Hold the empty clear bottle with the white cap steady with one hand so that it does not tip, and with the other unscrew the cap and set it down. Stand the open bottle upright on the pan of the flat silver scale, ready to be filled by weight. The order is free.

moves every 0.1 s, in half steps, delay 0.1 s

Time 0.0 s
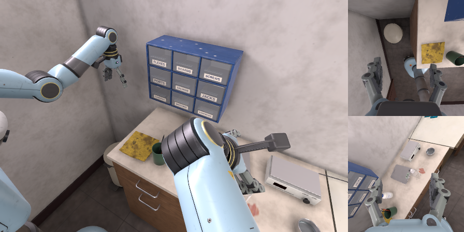C539 R541584311565565538514539409104e515555210 L428613444500600500582500442104e386582382

hold
R500506500499498499500
R504516502499496496486
R508534503497492494500
R514554506498488491500
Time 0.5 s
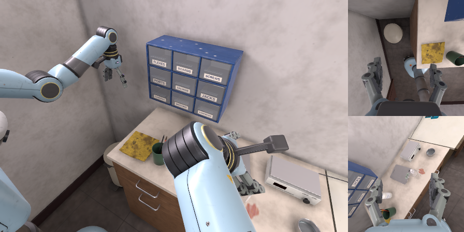C539 R542587311566564539517538409100e514556210 L428613444500600500582500442104e386582383

R518574508496482487500
R522590510498478483500
R524600508497474481500
R524604508498474480500
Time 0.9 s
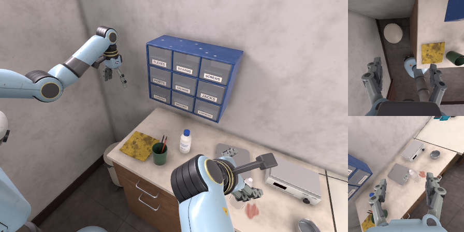C539 R546602313566559546532534411090e509567207 L428613444500600500582500442104e386582383

R522602507498474480500
R521602505500474479500
R520602501498474477500
R518604499500474476500
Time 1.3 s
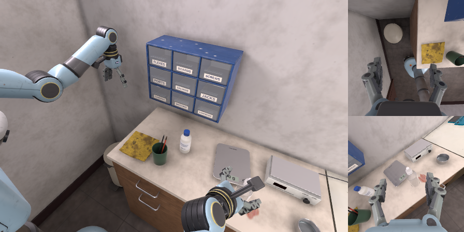C539 R551623314565550558552527419090e495585205 L428613444500600500582500442104e386582383

R517604501500474476500
R517604501501474475500
R516604499501474475500
R514604498501476475500
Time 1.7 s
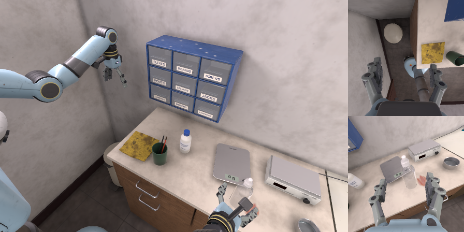C539 R555644314561539569569516429090e481599208 L428613444500600500582500442104e386582383

R513596499500478476500
R510584499500482479500
R507564499499486484500
R503542497499492490500
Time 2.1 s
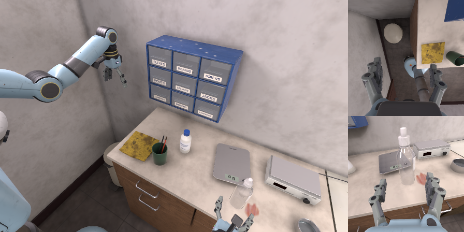C539 R558662314556529577580504440090e475609219 L428613444500600500582500442104e386582382

R501524499499496493500 L499498499
hold
hold
hold
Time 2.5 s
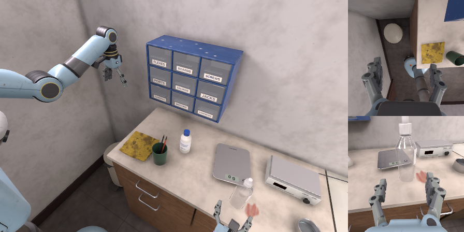C539 R558667314555527579582500443090e475611224 L428613444500600500582500442104e386582382

hold
R503500506
R509502513
R519504526
R527508538
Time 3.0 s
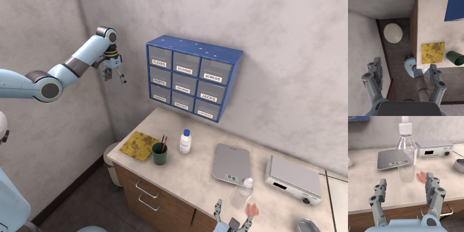C539 R559667315555527579582500442090e475611225 L428613444500600500582500442104e386582382

R534510550
R537512553
R536510551
R532510544499500501500
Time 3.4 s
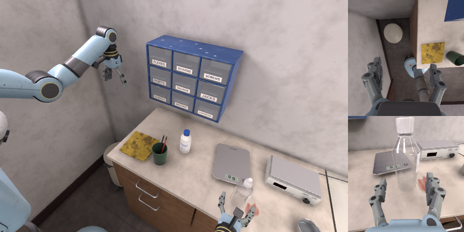C539 R566669324555527579582500443090e479613238 L428613444500600500582500442104e386582382

R523506531
R513504520
hold
hold
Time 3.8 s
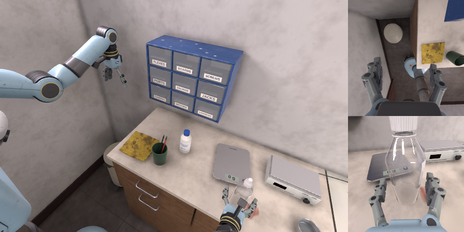C539 R571671331555527579582500443090e483612249 L428613444500600500582500442104e386582382

hold
R501500499500500500460
hold
R500498500
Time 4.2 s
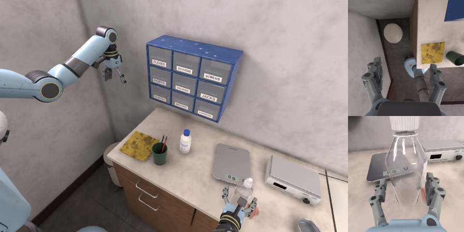C539 R571671331555528579582500443087e483612249 L428613444500600500582500442104e386582382

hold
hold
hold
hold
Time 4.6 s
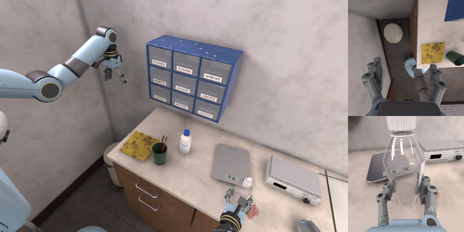C539 R571671331555528579582500443054e483612249 L428613444500600500582500442104e386582383

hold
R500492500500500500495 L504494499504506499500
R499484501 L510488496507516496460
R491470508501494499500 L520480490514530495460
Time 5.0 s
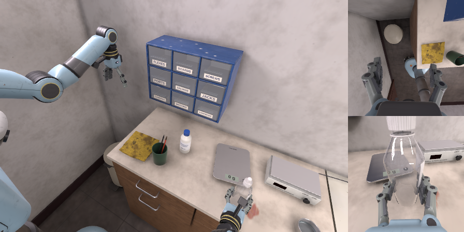C539 R571670332555528579582500443054e483612249 L429612444500600501580501440104e386582382

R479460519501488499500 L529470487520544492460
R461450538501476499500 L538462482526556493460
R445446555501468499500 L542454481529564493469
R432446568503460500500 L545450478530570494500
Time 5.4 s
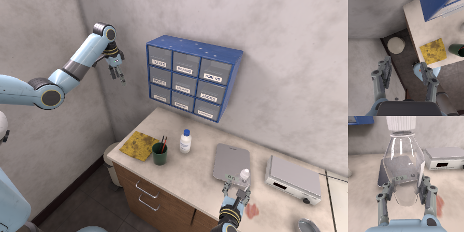C539 R566662337546527584588500452056e483612245 L435606441508599515557508418063e388586377

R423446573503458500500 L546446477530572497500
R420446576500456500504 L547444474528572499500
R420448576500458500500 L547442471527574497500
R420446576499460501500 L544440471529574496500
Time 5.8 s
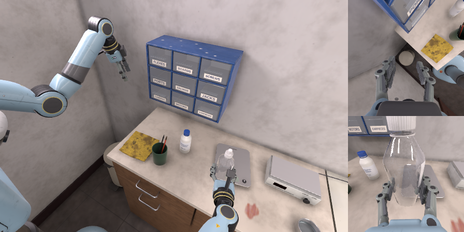C539 R551652352521527594598499478056e483613246 L445595436522594527511525404053e393588370

R419446574499462501500 L542440469529574496500
R419444574500462500500 L544440468527574497500
R417444573500464500500 L545440470527574497500
R417446573500466500500 L547442471528574499500
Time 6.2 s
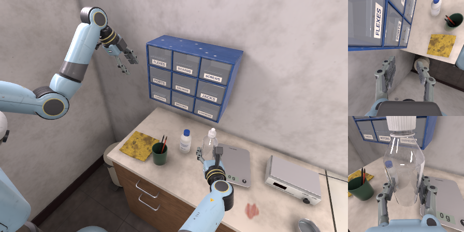C539 R535641367497527596600499504054e483613254 L454583430539587529464544417053e397588367

R417446573500466500500 L547444474527576500500
R417446573501466501500 L548446475527576503500
R419448574501466501500 L550448481525576504500
R417450573501468501500 L552452485524576508500
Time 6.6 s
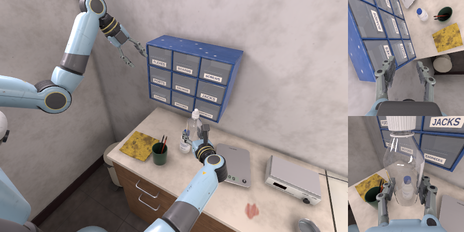C539 R519631381475528593597500526054e481613266 L464572425552583521429556456053e400583368

R417450573500470500500 L551458491522576512500
R414452572500470500500 L548464497519574518500
R416454574500470500500 L543470499516570521500
R416454571500470500500 L531478501513564526500
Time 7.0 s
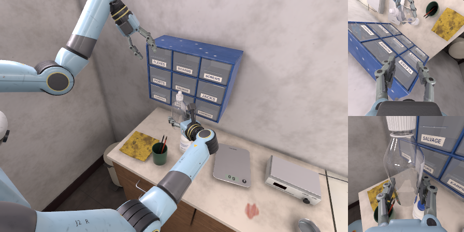C539 R503622396456527586589500545054e478609283 L474564423550586505414550507053e404569374

R416454571499472499500 L520486501511558530500
R416458571497474497500 L506490497510552537500
R417460570497474497500 L493494493511548539500
R423464562497478494500 L484496488510540537500
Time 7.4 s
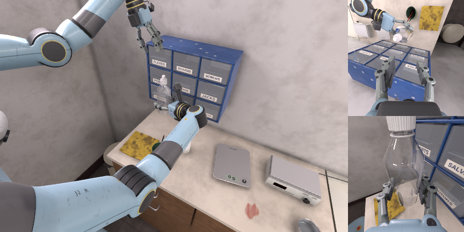C539 R486614411441529575579500562054e475601300 L478561423529596495415528545053e408546378

R434468552496480493500 L481498488508532533500
R453476537497486494500 L482496489507522526500
R471482524499492496500 L488496492506514516500
R487492509 L493498495504508507500
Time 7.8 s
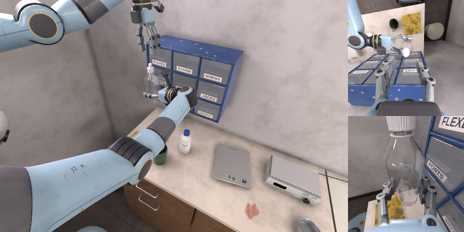C539 R474608421433533567570498571054e473590314 L474561421508600496423508563053e411529376

R494496503
R500500500500500500500
hold
hold
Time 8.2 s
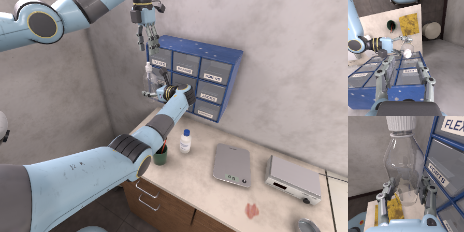C539 R473608422433533566570498572054e472589315 L474561421506600497424506565053e411529375

R499498499
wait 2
L500504500
L500512500
L500524500
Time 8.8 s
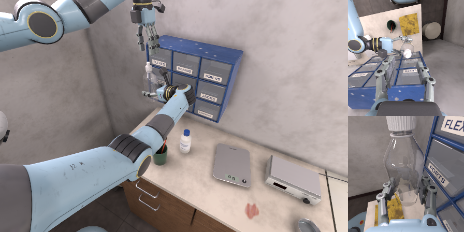C539 R473608422433533566570498572054e472589315 L474561421506600497424506565053e411529375

L500534500
L499544501
L499550501
L500548500
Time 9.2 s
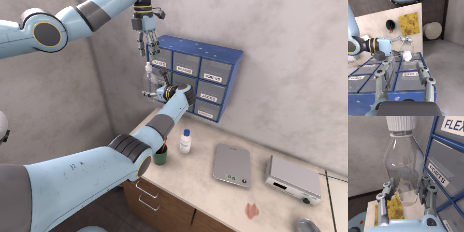C539 R473608422433533566570498572054e472589315 L474568421506600497424506565053e412536375

L500540500
L500528500
L500518500
L499508499
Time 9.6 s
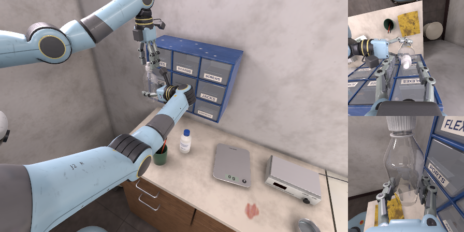C539 R473608422433533566570498572054e472589315 L474576421506600497424506565053e412543375

hold
hold
L499498499500500500460
L499498499500500500460
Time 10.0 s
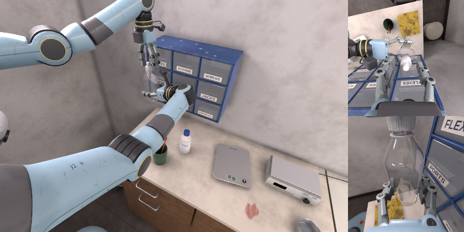C539 R473608422433533566570498572054e472589315 L474577421506600497424506565053e412544375

L500500500500500500460
L500500500500500500460
L499498499500500500471
L499498499
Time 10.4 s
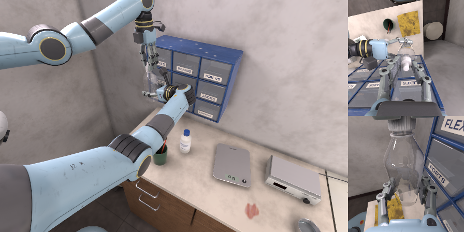C539 R473608422433533566570498572054e472589315 L474578421506600497424506565027e412543375

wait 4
L499498499
hold
hold
L499498499499480501500
L499498499499458501500
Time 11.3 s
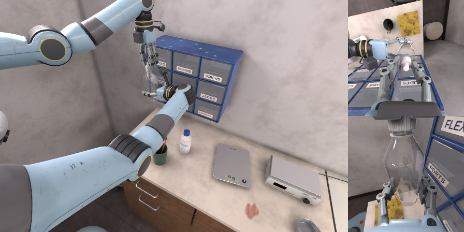C539 R473607422433534566570498572054e472589315 L474577421506600497424506565027e412544375

L499496499496430501500
L499498499494410503500
L499498499494394503500
L500498497494386503500
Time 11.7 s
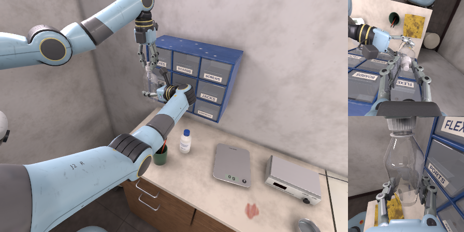C539 R473607422433533566570498572054e472589315 L474577421506600497404506527027e412544375

L500496497494382503500
L501496499491382502500
L501498499493380501500
L500498500494380503500
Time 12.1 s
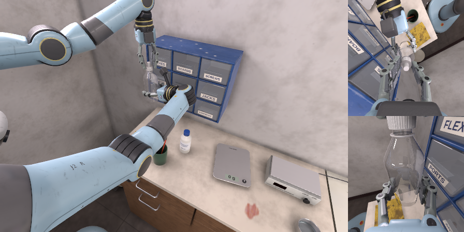C539 R474607422433533566570498571054e472589315 L474577421505600497414503449027e412543375

R497500500 L501498499494380503500
L501496499494382503500
L500496500494382503500
L500496500496380501500
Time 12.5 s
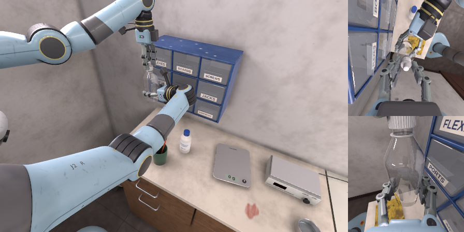C539 R474607422433533566570499571054e472589315 L474577421505600497480498402027e412543375

L501498501496380501500
L501498501494380503500
L501496501494380503500
R497498497501500499500 L500496503496380501500
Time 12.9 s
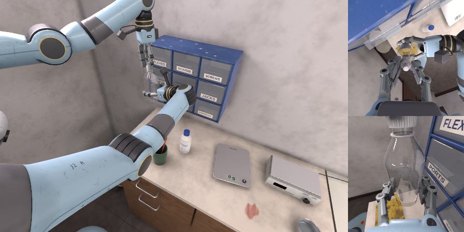C539 R474608422433533566570499571054e472589315 L474577421505600496559494419027e412543375

L500498503496380501500
L500498503494380503500
L500498503494380503500
L498496504497380503500
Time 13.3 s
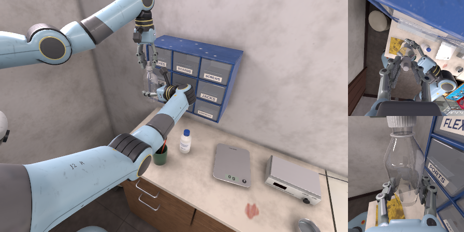C539 R473608422433534566570500571054e472589315 L474577421505600496599494490027e412543375

L498498504497380503500
L497498503494380503500
L497498503494380503500
L499498501494380503500
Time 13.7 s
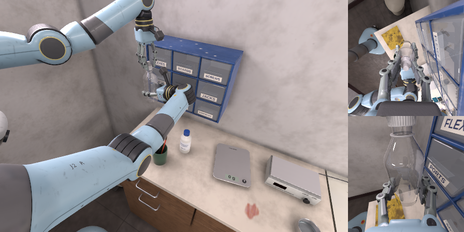C539 R473608422433534566570499571054e472589315 L474577421506600497574498567027e412543375

L499498501494380503500
R501498499 L499498501494384503500
L499498501494392503500
L497496500494408503500
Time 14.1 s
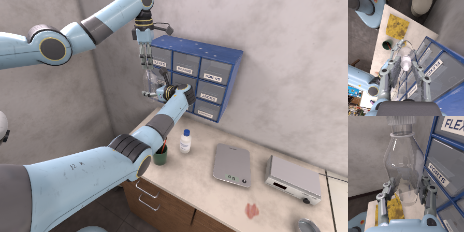C539 R473608422433534566570498571054e472589315 L474576421506600497501503600027e412544375

L497492500497444503500
L497488500499478501500
L499490499
hold
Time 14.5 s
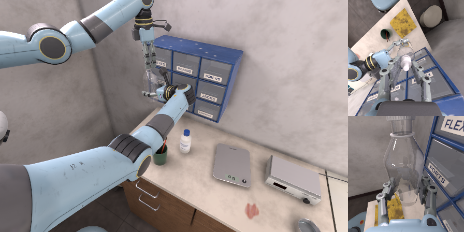C539 R473608422433534566570498571054e472589315 L474575421506600497459505591027e412542375

hold
L499492499
L497484500
L497476500
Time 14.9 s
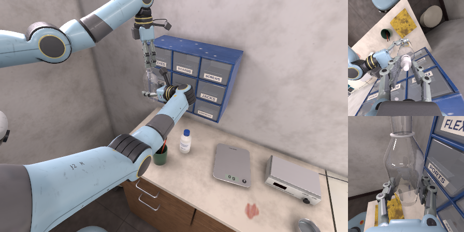C539 R473608422433534566570498571054e472589315 L474575421506600497459505591027e412542375

R500498497 L497472500
R507500493501502501500 L499478499500504500500
R519504485503506503500 L497492497500512500500
R540510472504514504500 L500514494499528499500
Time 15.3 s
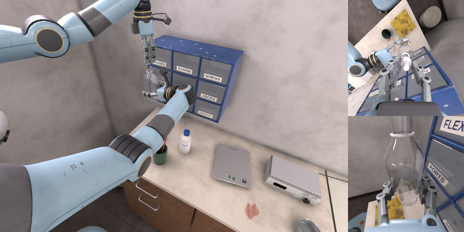C539 R474607422433533567570498571054e472589315 L473570421506600497460505591027e411538375

R558516460503520506500 L503534492496542496500
R577520451504526507500 L503554492496560493500
R587522447504530504500 L500566492498572491500
R593524445503534503500 L496572493500578492500
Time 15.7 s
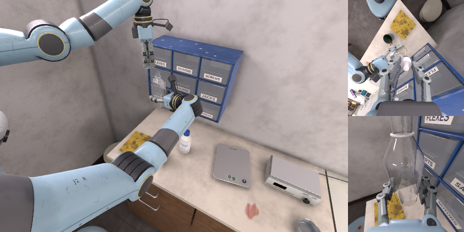C539 R485610415441529576579500561054e474598305 L474576420507600493486508599027e411542376

R595524446501534501500 L490574492502580490500
R599524448501534501500 L483578496505580490500
R599522451500536500500 L477582502506580492500
R600522452500536500500 L474584504509582495500
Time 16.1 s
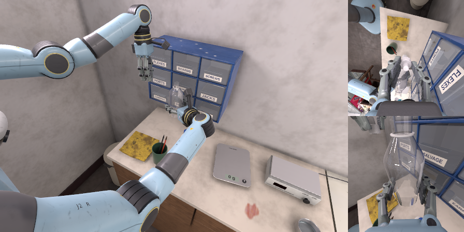C539 R504615404460527587591500541054e478606291 L472591419509599490541506591027e409556374

R601522454500536500500 L470586506510582496500
R604522454500536500500 L470588508511582498500
R604520457501538499500 L470588511510580499500
R607520463501538499500 L471584513511580501500
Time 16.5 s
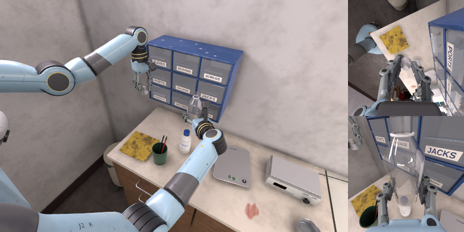C539 R524620394483527595598501518054e483608279 L467609420507599492584499555027e406569372

R608520467500536500500 L472582514511580501500
R609518471500536500500 L475580517510580502500
R610516475499538499500 L479576519508580503500
R613516481499538499500 L482568519508574503500
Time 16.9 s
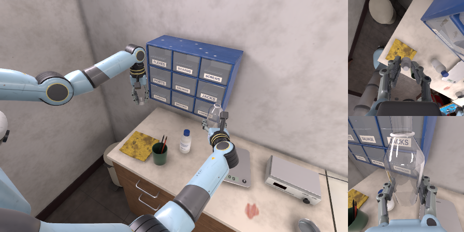C539 R546624387506527596600501493054e488607274 L461626424503600496600497501027e403576371

R611514485499538499500 L484560518507564502500
R601514486500534500500 L488544514504546502500
R587512489497530500500 L492528510503530500500
R563508492497524500500 L497512506503516500500
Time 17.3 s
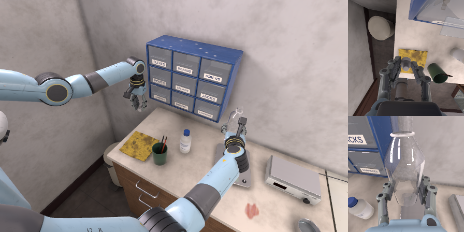C539 R568627383530527592595500469054e493603277 L458639427500600499591500458027e401577372

R540504496499516499500 L497504500
R518502499500508500500
R506500500
hold
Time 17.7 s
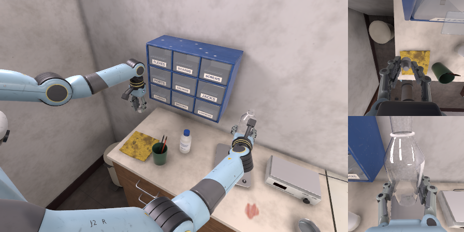C539 R578628381541528587591500458054e495599280 L457640428500600501587500451027e401578372

hold
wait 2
R497498500
hold
hold
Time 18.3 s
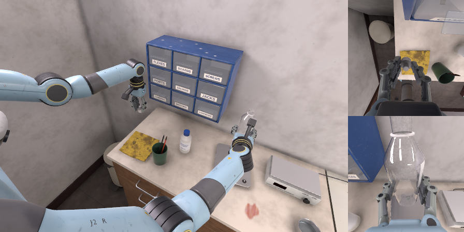C539 R578628382541528587591500458054e495599280 L458640428500600500588500452027e401578372

R500498500
hold
hold
R499502499 L500502500
R499512499e500514500 L500512500e500512503
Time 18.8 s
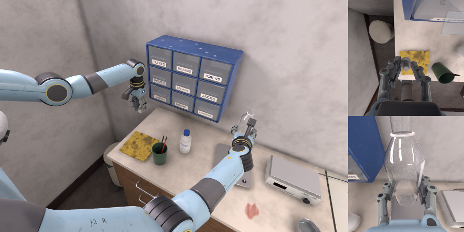C539 R578628382541528587591500458054e495599280 L458640428500600500588500452027e401578372

R499528499e500532500 L500528500e500530500
R500544500e500544500 L499544499e500546500
R500554500e500544503 L500554500e499546501
R500554500e500544503 L499554499e500546503
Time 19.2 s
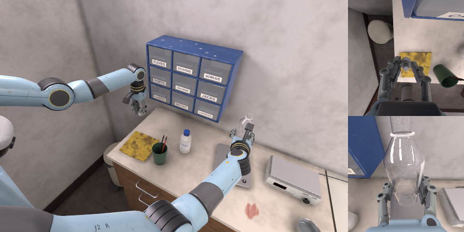C539 R578635382541528587591500458054e495604280 L458647428500600500588500452027e401582372

R499546499e500546500 L499548499e499546501
R500540500e501544499 L499542499e500548500
R499540499e501544499 L500540500e500546500
R500540500e501544499 L500540500e500546500
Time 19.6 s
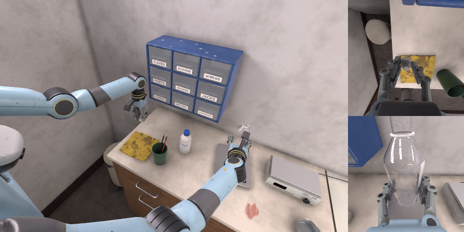C539 R578645382541528587591500458054e495613280 L458657428500600500588500452027e401592372

R500538500e500546497 L500538500e500548500
R500538500e501548499 L499540499e500550500
R499540499e500548497 L499540499e500550500
R499538499e502548496 L500538500e500550500
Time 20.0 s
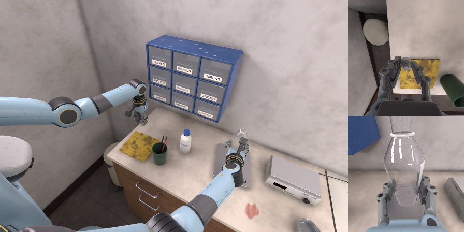C539 R578653382541528587591500458054e495622280 L458666428500600500588500452027e401602372

R500526500e502548493 L500526500e501550499
R500512500
hold
R499494499
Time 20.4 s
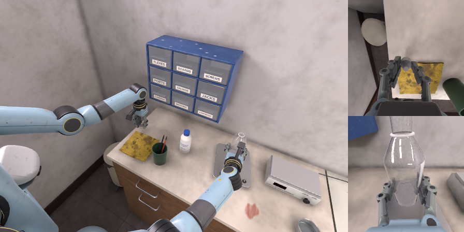C539 R578658382541528587591500458054e495631279 L458670428500600500588500452027e401611371

hold
hold
hold
R499508499 L497506503
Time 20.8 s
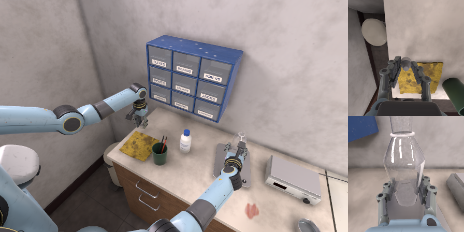C539 R578658382541528587591500458054e495631279 L458670428500600500588500452027e401611371

R499514499 L497512506499500499500
R500524500 L497522508
R500530500 L497528508
R499532499 L497532508
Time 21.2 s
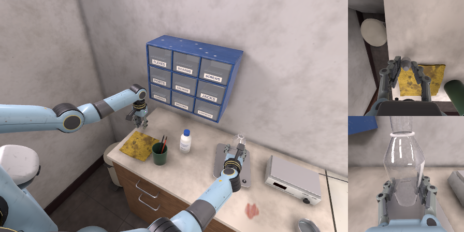C539 R578661382541528587591500458054e495631280 L457673429500600500588500452027e401609373

R499528499 L497528506
R500520500 L497518503
R500514500 L500512500
L500504500
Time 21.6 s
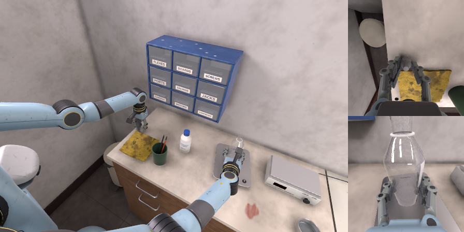C539 R578667382541528587591500458054e495630282 L457679430500600500588500452027e401607375

hold
hold
R497506500 L499506499
R497510500 L499508499
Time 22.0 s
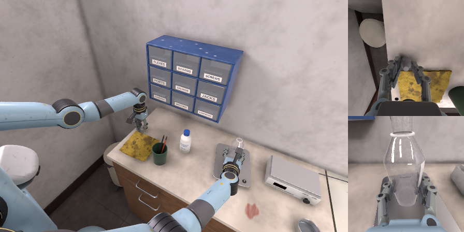C539 R578667382541527587591500458054e496629283 L457679430500600500588500452027e401606375

L499510499
hold
hold
R497508500 L499506499
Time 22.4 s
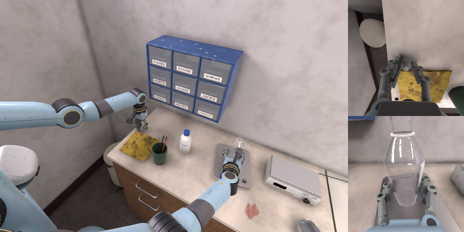C539 R578667382541527587590500457054e496629283 L457679430500600500588500452027e401606375

R497504500500498500534 L499504499500500500521
hold
hold
R500496500
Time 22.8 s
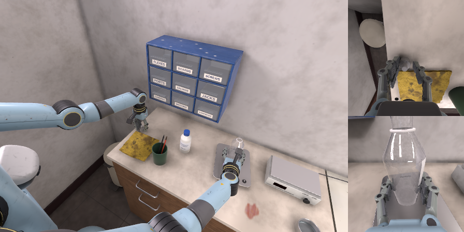C539 R578668382540528587591500458068e496629283 L457679430500600500588500452042e401607375

L499500499
hold
R499498499
R496496493 L499494499
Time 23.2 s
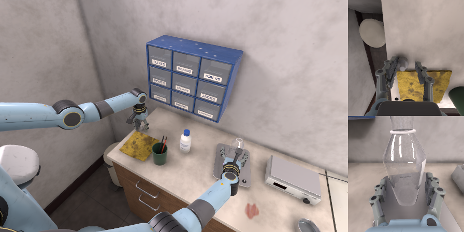C539 R578667382540527587591500458088e496629283 L457679430500600500588500452047e401607375

R492494485 L497486497
R489492473 L496472496
R483488461 L495458491
R480482448 L492446485
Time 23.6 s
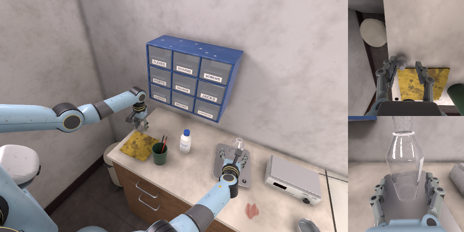C539 R576666378540528587591500458089e494632279 L456675430500600500588500452048e400610373

R473478441501500499500 L490440480
R470476435 L487444477
R470476438 L487452477499500501500
R474480445 L488468481
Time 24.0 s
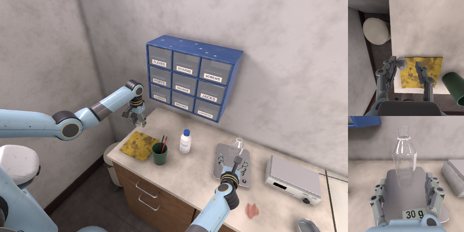C539 R571662366541528587591500458089e491638263 L454664426501600500588500452048e399616369

R479484457 L494480487
R485488468 L497490494
R490490480
R496496490500500500500
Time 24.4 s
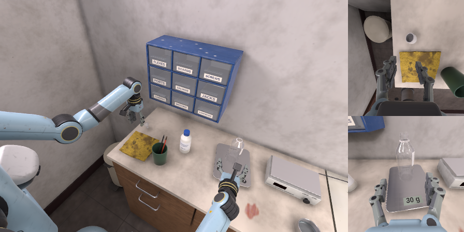C539 R567659358540527587591500458088e489639250 L453660423500600500588500452048e399618367

hold
hold
hold
hold
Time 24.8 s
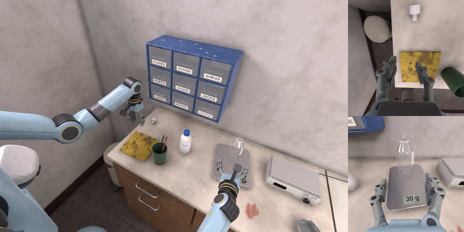C539 R566659357540527587591500458089e489639249 L453660424500600500588500452048e400617367

hold
hold
hold
hold
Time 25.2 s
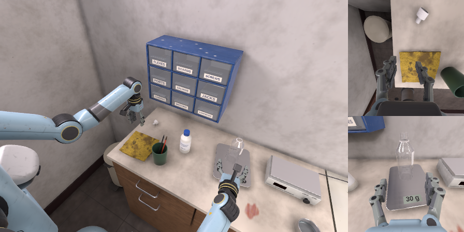C539 R566659357540527587591500458089e489639249 L453660424500600500588500452048e400617367

hold
hold
hold
hold
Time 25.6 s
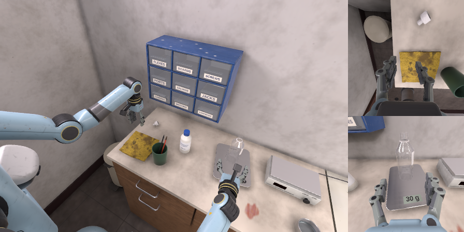C539 R566659357540527587591500458089e489639249 L453660424500600500588500452048e400617367

hold
hold
hold
hold
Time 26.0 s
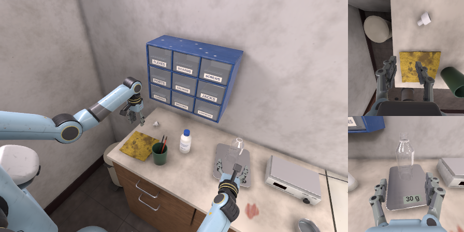C539 R566659357540527587591500458089e489639249 L453660424500600500588500452048e400617367

hold
hold
hold
hold
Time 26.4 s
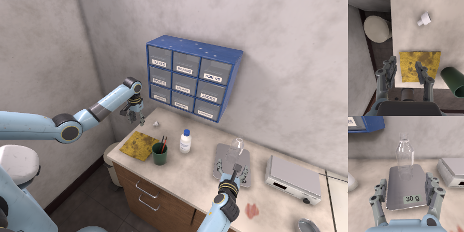C539 R566659357540527587591500458089e489639249 L453660424500600500588500452048e400617367

hold
hold
hold
hold
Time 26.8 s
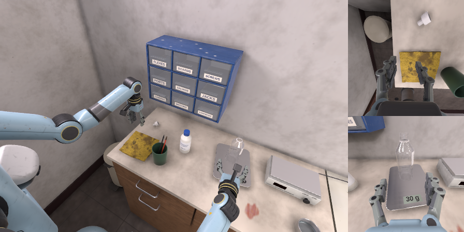C539 R566659357540527587591500458089e489639249 L453660424500600500588500452048e400617367

done
